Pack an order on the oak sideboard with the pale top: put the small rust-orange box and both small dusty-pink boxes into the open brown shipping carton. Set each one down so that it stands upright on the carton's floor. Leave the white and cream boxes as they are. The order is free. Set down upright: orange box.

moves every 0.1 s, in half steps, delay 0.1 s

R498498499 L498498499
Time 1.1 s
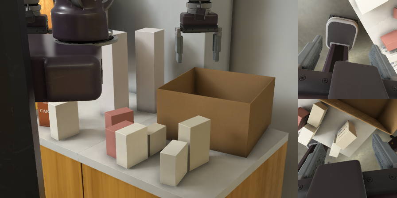C520 R531576523499600499599501510094e502462492 L413577534499600499599501510094e395466493

R485506498500496500500 L488506495
R466518498501488498500 L472518490
R443534496501478498500 L451534483
R422544496500470500500 L436544481
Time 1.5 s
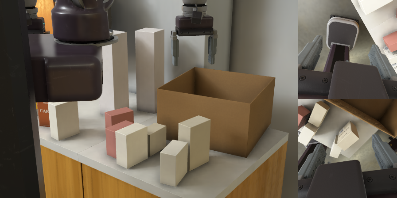C520 R527578523500600500599500516094e501463493 L409580533499600499599501510094e394466494

R411552495500462500500 L436544479
R412552497500456500500 L447534482
R411554495501452502500 L467522487
R411554495501454502500 L488508493
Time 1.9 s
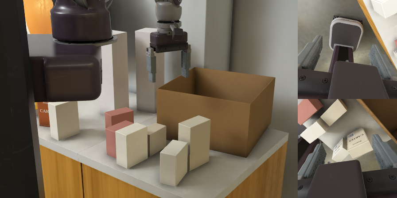C520 R506591523500600499588500547094e494468501 L397589529500600499599500510094e388470498

R411554495502456501500 L497500497
R412554497502460499500
R410554497500468500500
R410554497501480502500e444548552 Le499500498
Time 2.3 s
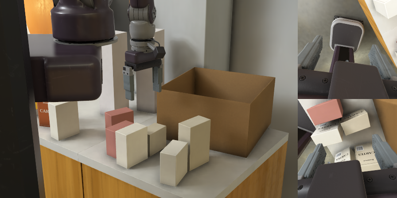C520 R491601522501600500573500569094e487474508 L397589529500600499599501510094e388470498

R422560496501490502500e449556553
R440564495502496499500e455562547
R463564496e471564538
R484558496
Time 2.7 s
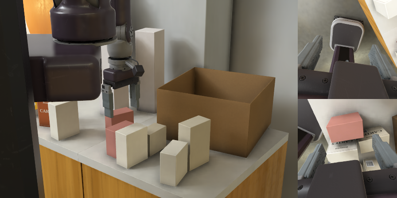C520 R476616522501600500567500574094e475488520 L397589529500600499599500510094e388470497

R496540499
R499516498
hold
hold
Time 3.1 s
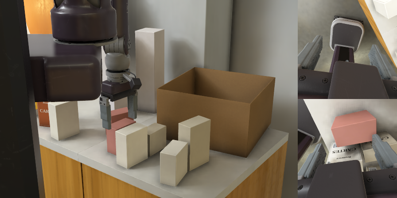C520 R475621522500600500568500574094e475494522 L397589529500600499599501510094e388470497

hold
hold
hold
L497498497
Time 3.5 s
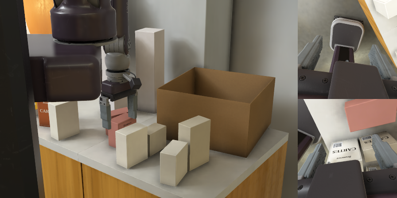C520 R475621522500600500568500574094e475494522 L397589529500600499599501510094e388470497

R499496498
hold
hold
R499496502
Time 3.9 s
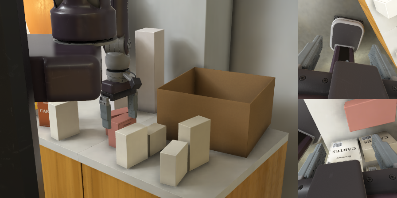C520 R475621522500600500568500574094e475493522 L397589529500600499599500510094e388470497

R501484518 L499498498
R503472539498500501500
R503476553
R500490558498498499500
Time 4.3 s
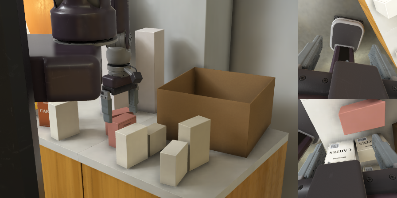C520 R476617527500600499568500574094e475491521 L397589529500600499599501510094e388470497

R501508546491494490500
R503518530483492478500
R504516520483492476500
R501506510492496486500
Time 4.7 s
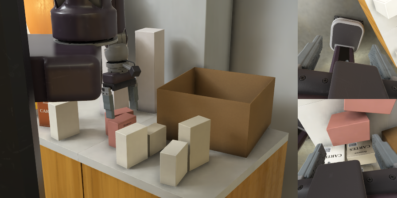C520 R476620536509599491564501576094e471494523 L397589529500600499599501510094e388470497

hold
hold
R501498498500500500500
R499500498
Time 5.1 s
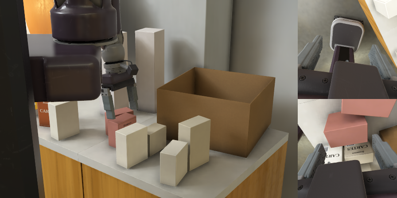C520 R477620537513599489564500577094e468497524 L397589529500600499599500510094e388470497

hold
R498504499
R499518498
R499530498500498500500
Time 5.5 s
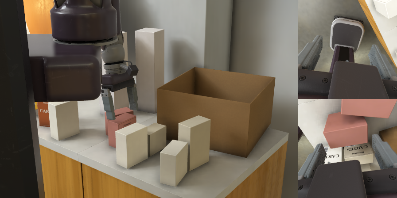C520 R476621537513598489564500577094e468497524 L397589529500600499599500510094e388470497

R499534498
R499530498
R499524498502500499500
R499514498
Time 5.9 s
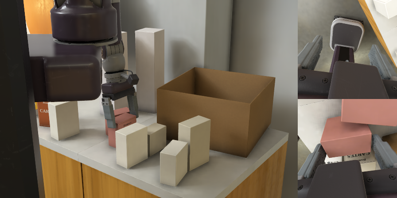C520 R477629537513598488563501578094e468504525 L397589529500600499599500510094e388470497

R499506498
hold
hold
R499498498500500500487
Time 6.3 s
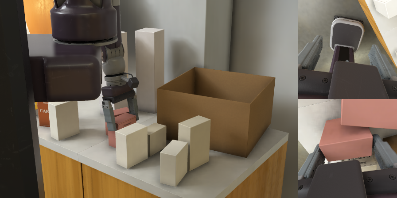C520 R477630537513598489563500578094e468506525 L397589529500600499599500510094e388470497

hold
hold
hold
hold
hold
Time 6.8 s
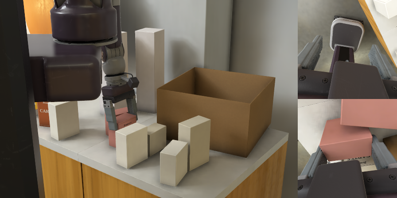C520 R477630537513598489563500578084e468506525 L397589529500600499599500510094e388470497

R497470497
R497438497
R499408498
R499392498
R499382498
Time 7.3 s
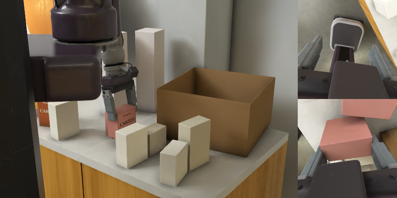C520 R477619537513599489563500578084e468496523 L397589529500600499599501510094e388470497

R501384498
R512386499
R527392500
R551406504500498500500
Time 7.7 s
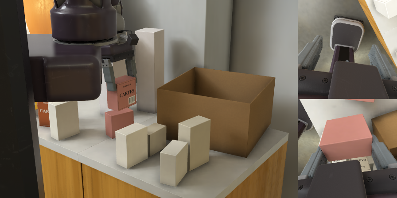C520 R478593537513599490563500578084e469471512 L397589529500600499599500510094e388470497

R575426507499496498500
R597452509499494498500
R609474510498494499500
R614488512499492498500
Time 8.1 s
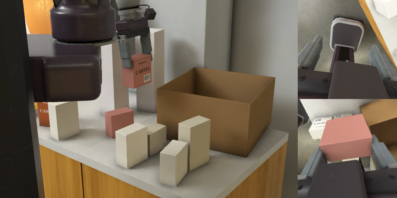C520 R495580539514599490560500580084e480466507 L397589529500600499599500510094e388470497

R614494512499492498500
R614496512499492498500
R614496510501492498500
R614496512501492498500
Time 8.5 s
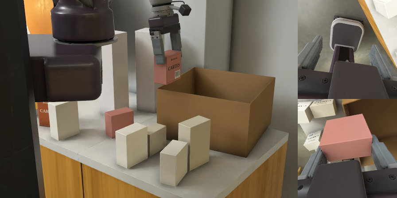C520 R518580542514599490556501583084e493470507 L397589529500600499599500510094e388470497

R614496512501492498500
R612496513501492498500
R608496512501492498500
R595498510
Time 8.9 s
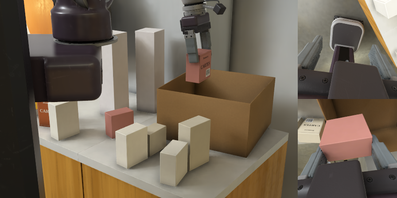C520 R542579545514599491551500586084e505478507 L397589529500600499599500510094e388470497

R573496508501496498500
R540496503
R515496500
hold
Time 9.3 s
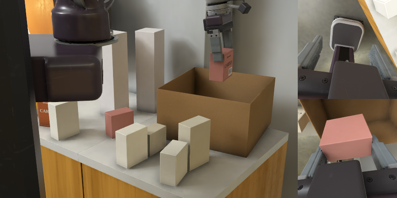C520 R554579547515599492549500587084e510483507 L397589529500600499599501510094e387470497

hold
hold
hold
R498524499
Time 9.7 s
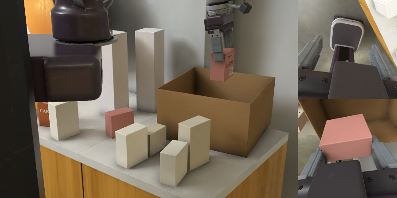C520 R555579547515598492549499587084e510483507 L397589529500600499599501510094e387470497

R498554499498500501500
R498584499
R498600499
R496608499
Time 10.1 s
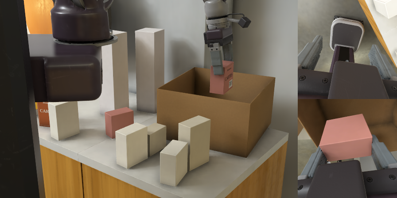C520 R555595547515598491549501587084e512494510 L397589529500600499599501510094e387470497

R496608499
R496602499
R498594499
R497580497
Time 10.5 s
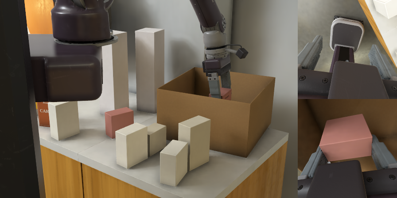C520 R554617547515598490549501587084e514512513 L397589529500600499599500510094e387470497

R498564499
R499546498
R499532496
R497514497
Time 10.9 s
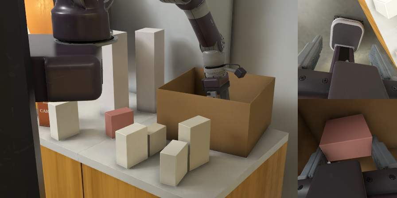C520 R554628547515598491549501587084e514522513 L397589529500600499599501510094e387470497

R498502499
hold
hold
hold
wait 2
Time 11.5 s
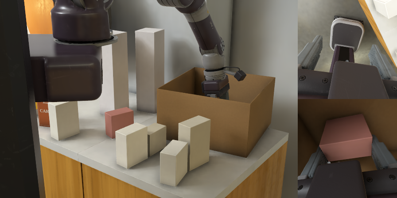C520 R554629547515598491549501587084e514524513 L397589529500600499599501510094e387470497

R497496497
hold
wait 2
R499496498500500500510
hold
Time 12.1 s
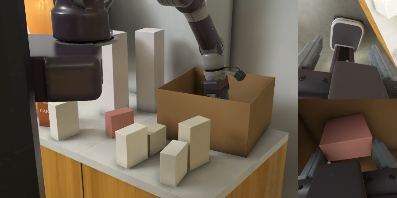C520 R554629547515598491549501587092e514524513 L397589529500600499599501510094e387470497

R499498496
hold
hold
hold
R498470499502500499500
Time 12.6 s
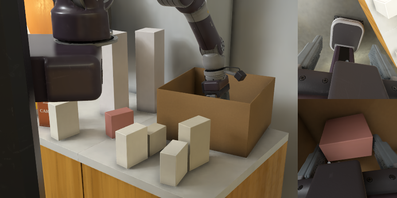C520 R554629547515598491549501587094e514524513 L397589529500600499599501510094e387470497

R498440499
R498420499
R491416498
R471420502500496500500
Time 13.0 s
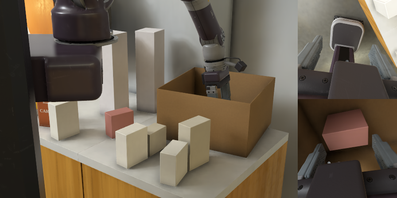C520 R554618547515598492549499587094e514510513 L397589529500600499599501510094e387470497

R450426506501490502488
R428430511501478504500
R415432515502464506500
R405438516500454508500
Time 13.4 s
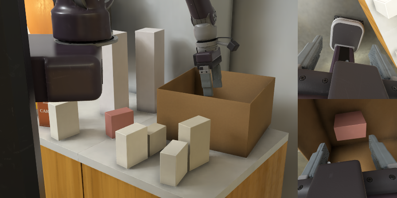C520 R545605549515599494542499591082e509497513 L397589529499600499599501510094e387470497

R398446515500448508500
R394458515500446508500
R389468514501442510500
R388482510499442511500
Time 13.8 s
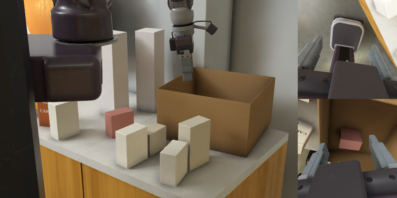C520 R522593552511599500503499600082e495481513 L397589529499600499599501510094e388470497

R386494509499442511500
R386508509497446509500
R387520506497448509500
R391532505497454509500
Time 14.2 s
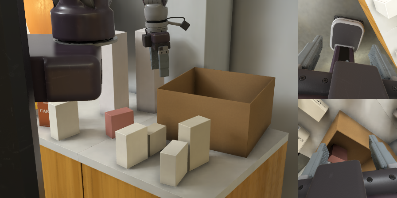C520 R499593554504600501464500593082e484479515 L397589529499600499599501510094e388470497

R395540504498462507500
R401554504499478504500
R411566503501490502500
R436576502
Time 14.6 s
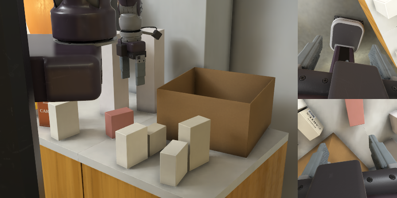C520 R479603555501600500444500583082e473487521 L397589529500600499599501510094e388470497

R459580502
R479578500
R492564500
R498538499
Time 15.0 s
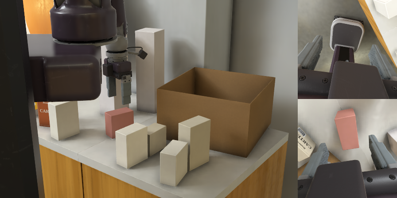C520 R472618556501600500444500583082e470497525 L397589529500600499599500510094e388470497

hold
hold
hold
R499522498
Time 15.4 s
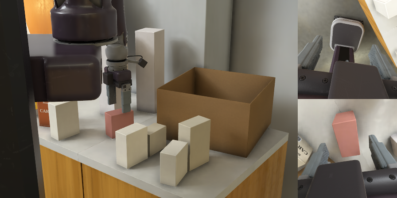C520 R472623556500600500444500583082e470502526 L397589529500600499599501510094e388470497

R500548500
R501560502
R499554502501502502500
R500542500
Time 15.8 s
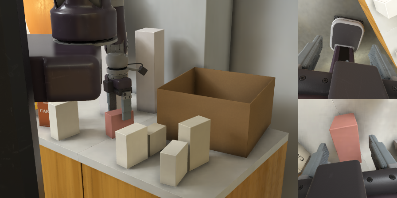C520 R472631556500600500444500583082e470509527 L397589529500600499599500510094e388470497

R499528498
R499514498
hold
hold
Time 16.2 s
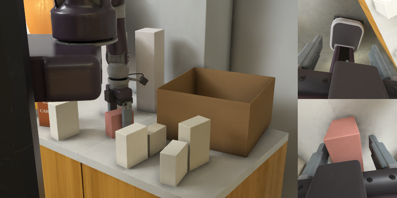C520 R472638557499600500444500583082e470517528 L397589529500600499599500510094e388470497

R499498498500500500464
hold
hold
hold
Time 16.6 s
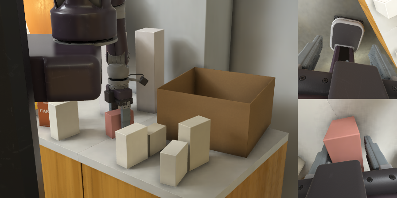C520 R472638557499600500444500583049e471517528 L397589529500600499599500510094e388470497

hold
R498496499
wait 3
R499468498
R499434498499500498500
R499404498
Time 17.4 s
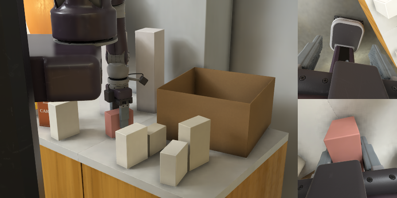C520 R472634557499600500444499583049e470510527 L397589529500600499599501510094e388470497

R499388496
R499380496500502500500
R501380498500508500500
R513382496498524501500
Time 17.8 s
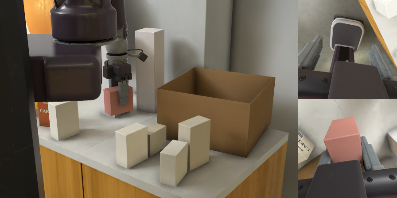C520 R472615557500600501445499583049e470495524 L397589529500600499599501510094e388470497

R532390497498540501500
R559408495498550501500
R582432495498554501500
R603456497500558500500
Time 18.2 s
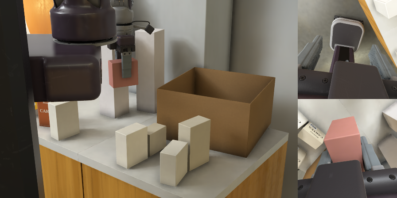C520 R481591556500600501471499596049e476476515 L396589529500600499599500510094e388470497

R613478496500562500500
R617490495499564498500
R617496493499562498500
R617498493499556498500
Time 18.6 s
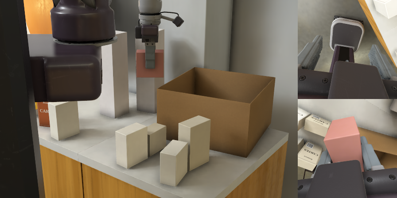C520 R504587556500600500515500599049e490477512 L397589529500600499599500510094e388470497

R614496491500550500500
R600496492499540498500
R575498493499526498500
R542498494501514498500
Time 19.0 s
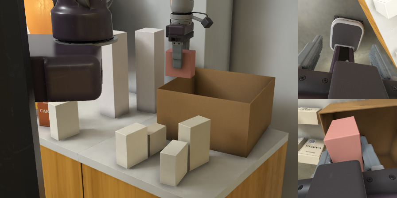C520 R526587555500600500546500589049e501482511 L397589529500600499599501510094e388470497

hold
hold
R498496499
R499500498
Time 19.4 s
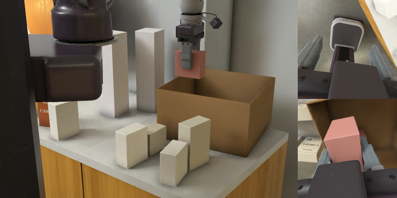C520 R529587555500600500549500587049e502483510 L397589529500600499599500510094e387470497

R499524498
R499552498
R498582499
R498598499500500500500
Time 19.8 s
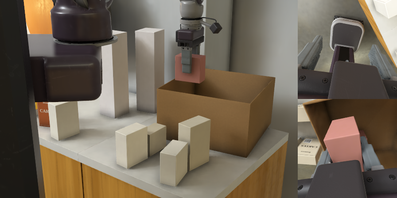C520 R530595555500600500549500587049e504490513 L397589529500600499599501510094e388470497

R495606497
R497606497
R497602497e509588518
R498594499e506582515
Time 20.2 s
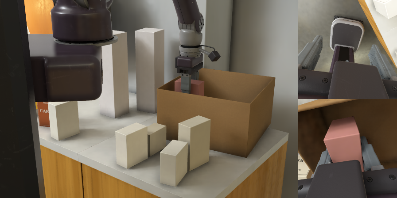C520 R529615555500600499549500587049e506504516 L397589529500600499599500510094e388470497

R498578501
R498564499
R499544498
R499532496
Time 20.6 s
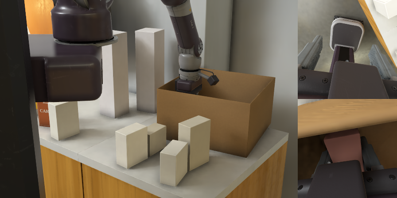C520 R529632555500600500549500587049e507519518 L397589529500600499599501510094e387470497

R499514498
hold
hold
hold
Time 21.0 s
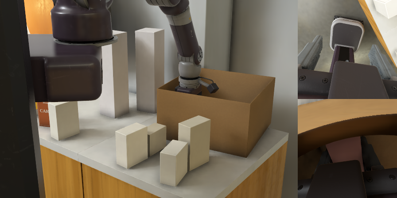C520 R529637555500600500549500587049e507524518 L397589529500600499599501510094e387470497

R498496499500500500511
hold
hold
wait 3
R499466498
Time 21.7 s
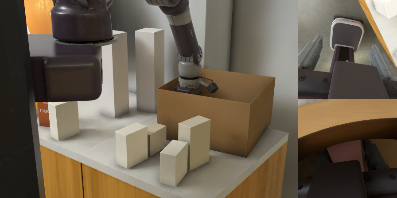C520 R529637555500600500549500587060e507524518 L397589529500600499599501510094e388470497

R499432496
R499404496
R497390497
R491384498
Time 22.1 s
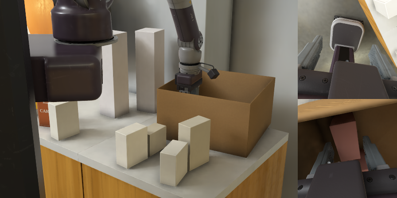C520 R529620555501600501549499587060e506507517 L397589529500600499599501510094e387470497

R483386499
R459398504
R432410510499500502522
R409430516
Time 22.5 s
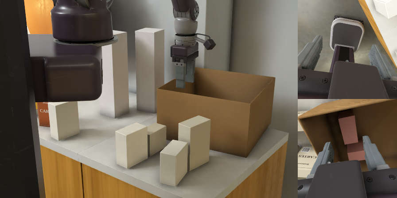C520 R524601556501600501549499587060e502492515 L397589529499600499599501510094e388470497

R395448518501498502500
R387464519501496504500
R382472518502494506500
R382478518502492506500
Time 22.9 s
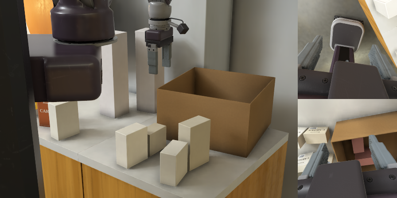C520 R500591560499600501547499588082e486480516 L397589529500600499599501510094e388470497

R381482520502492508500
R381486520502494508500
R379492521502494508500
R378500519502492508500
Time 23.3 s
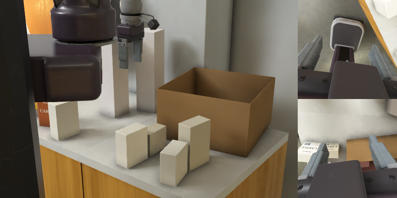C520 R476588565495600503542500591082e473478518 L397589529499600499599501510094e388470497

R380508519502492508500
R382518518502492508500
R382528518502492508500
R386540517504492507500
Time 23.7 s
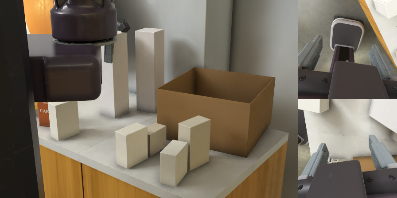C520 R452592569491600503537500593082e460482520 L397589529500600499599501510094e388470497

R391546518504492507500
R392552515502492508500
R396556514502494508500
R396560514504494505500
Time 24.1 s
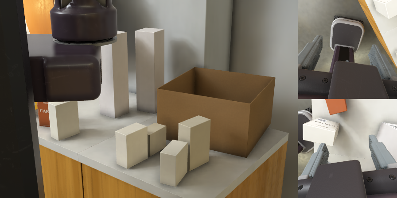C520 R430603573487599504532500595082e449494524 L396589529500600499599501510094e388470497

R401558512504494505500
R415550510
R433540507501498504500
R461522503501498504500
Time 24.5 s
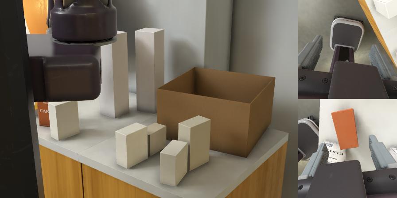C520 R413613575485599504529500596082e439509525 L396589529500600499599500510094e388470497

R485508500
hold
hold
R499498498
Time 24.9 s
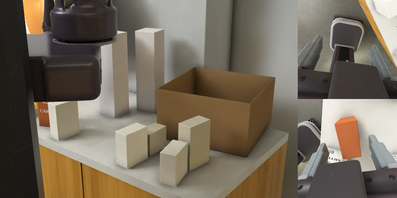C520 R411615576483598505529500596082e438510525 L396589529500600499599500510094e388470497

hold
R498512499
R498538501
R497556503
R497560505502502499500
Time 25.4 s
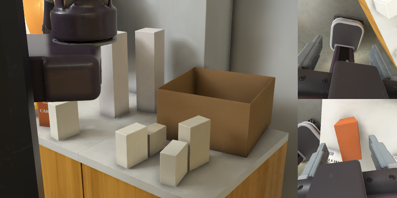C520 R410620576483599504529501596082e438518525 L396589529500600499599500510094e388470497

R499554502
R499540498
R499522498
R499508498
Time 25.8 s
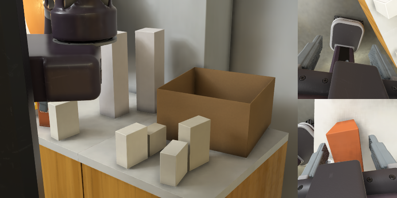C520 R410630577484599505530500595082e438526525 L396589529500600499599500510094e388470497

hold
hold
R499498498501500502464
hold
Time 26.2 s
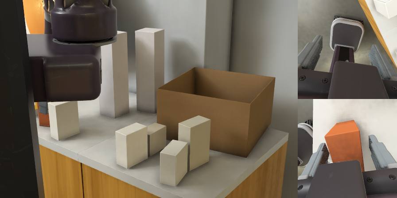C520 R410631577484599505530500595082e438528525 L396589529500600499599500510094e388470497

R501498498500500500500
hold
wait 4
R502498499
hold
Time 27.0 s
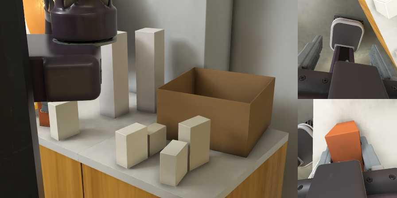C520 R410631577483598505530500595049e438528525 L396589529500600499599500510094e388470497

hold
hold
R501470498
R501438496
R499408498
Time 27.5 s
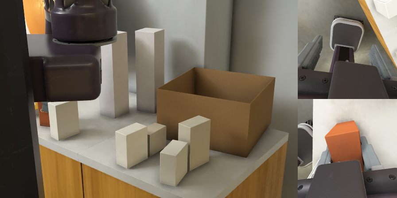C520 R410627577483598506530499595049e438521525 L396589529500600499599500510094e388470497

R501394496
R505386496
R515392494
R538402493
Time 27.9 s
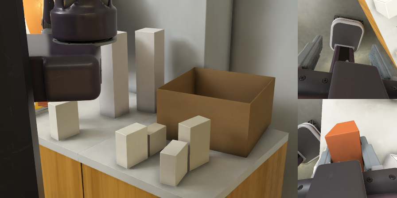C520 R411609577483598506530499595049e438506524 L396589529500600499599500510094e388470497

R563416494
R585432492498508501500
R597448490499518498500
R607460489499528498500
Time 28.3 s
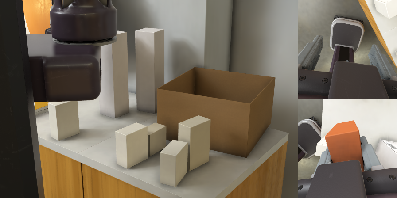C520 R422592576483598506532500595049e446489522 L396589529500600499599500510094e388470497

R609470489500536500500
R610476491498542501500
R612480490498548499500
R612480492499550498500
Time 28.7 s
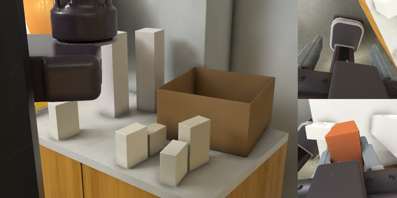C520 R447585574485598510557500582049e461479518 L397589529500600499599500510094e388470497

R612482492500554500500
R614484490500556500500
R614484491499558498500
R613484494499558498500
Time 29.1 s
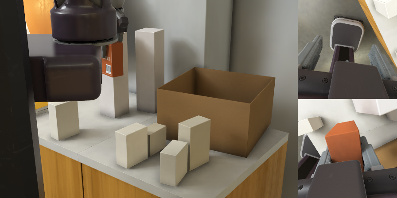C520 R470582573490598515584500555049e473475515 L397589529500600499599500510094e388470497

R613488494499558498500
R613492496500558500500
R614494498500558500500
R615494500499556498500
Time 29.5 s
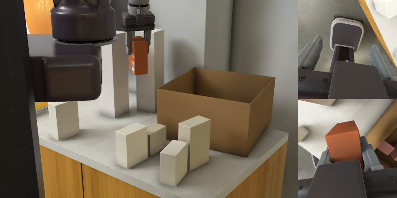C520 R493580573496598517599501517049e484475514 L397589529500600499599500510094e388470497

R613494500501554498500
R613496500501552498500
R613498502499550498500
R611496503500546500500
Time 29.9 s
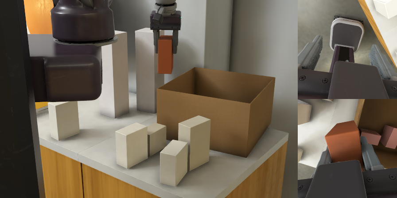C520 R517580573503598517598500479049e494480514 L397589529500600499599500510094e388470497

R609498503502542499500
R594496501501532498500
R573496499501524498500
R539496499501514498500
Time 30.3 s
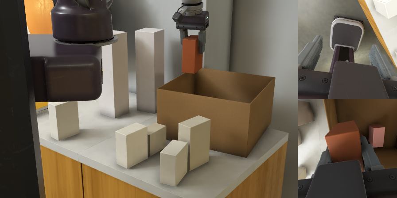C520 R537580574507599515589500455049e503488514 L397589529500600499599501510094e387470497

R514496498
hold
R497496497500500500500
hold
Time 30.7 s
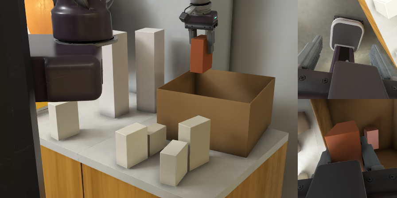C520 R541580574509598515587500451049e504489514 L397589529500600499599500510094e387470497

R499502498
R498524499
R496552499
R496580499
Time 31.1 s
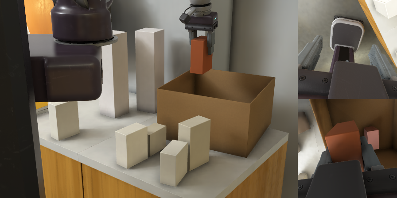C520 R541582575509598515587500451049e504491514 L397589529500600499599501510094e388470497

R496598501
R496608499
R496606499500500500500
R496600499
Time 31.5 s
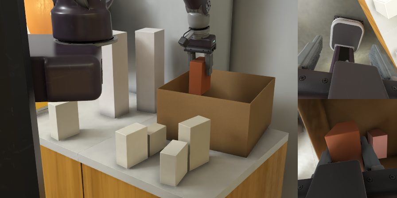C520 R540605575508599515587500451049e506510518 L397589529500600499599501510094e387470497

R496592499
R497578497
R497564497
R499544498
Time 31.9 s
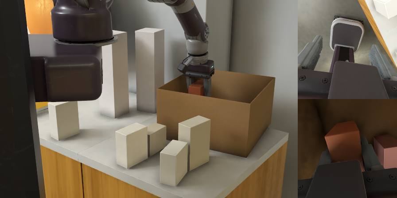C520 R540624575508599514587500451049e506527518 L397589529500600499599500510094e387470497

R499530496
R499512498
hold
R497498497
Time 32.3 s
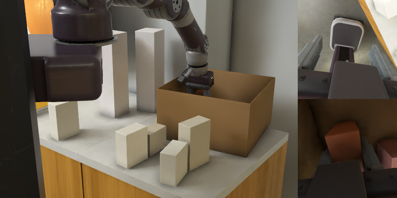C520 R540630575508599515587500451049e506533518 L397589529500600499599501510094e387470497

hold
R497498497500500500511
hold
hold
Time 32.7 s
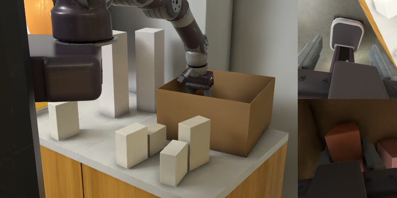C520 R540630575509598515587500451060e506533518 L397589529500600499599501510094e388470497

hold
hold
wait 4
R497468497
R497436497
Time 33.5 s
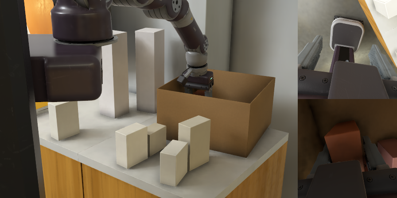C520 R540629575509599515587500451060e506530518 L397589529500600499599501510094e387470497

R498404499
R496390495501500502500e505392503 Le500502500
R494386481
R491392461498500501534
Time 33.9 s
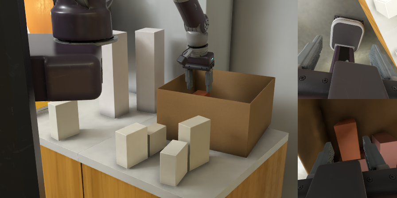C520 R539608574508598516587501451060e506507518 L397589529500600499599501510094e387470497

R480408439
R472418427
R469438430
R473456443
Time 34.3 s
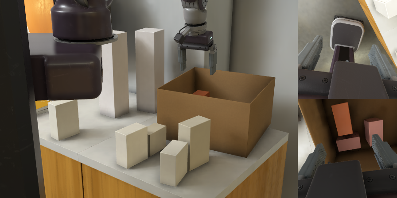C520 R535591561509598516587500451094e504484511 L397589529500600499599501510094e387470497

R484476467
R494490485
hold
hold
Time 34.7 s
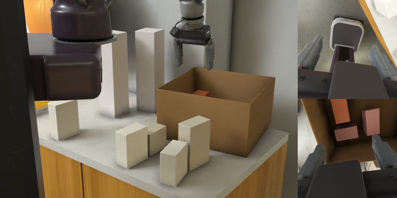C520 R533589557508599515587500451094e503480509 L397589529500600499599501510094e388470497

hold
hold
hold
hold
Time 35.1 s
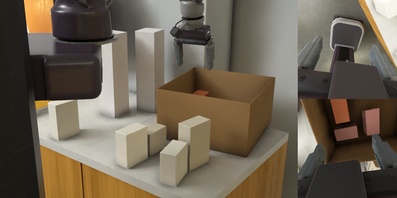C520 R533589557508599515587500451094e503480509 L397589529500600499599500510094e387470497

hold
hold
hold
hold
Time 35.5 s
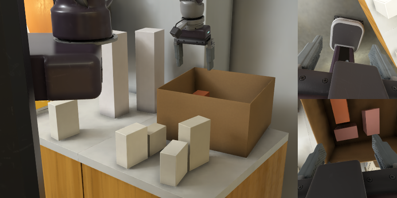C520 R533589557508599515587500451094e503480509 L397589529500600499599501510094e387470497

hold
hold
hold
hold
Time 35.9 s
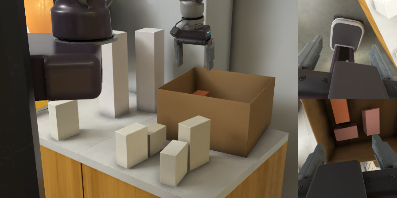C520 R533589557508599515587500451094e503480509 L397589529500600499599501510094e387470497

done
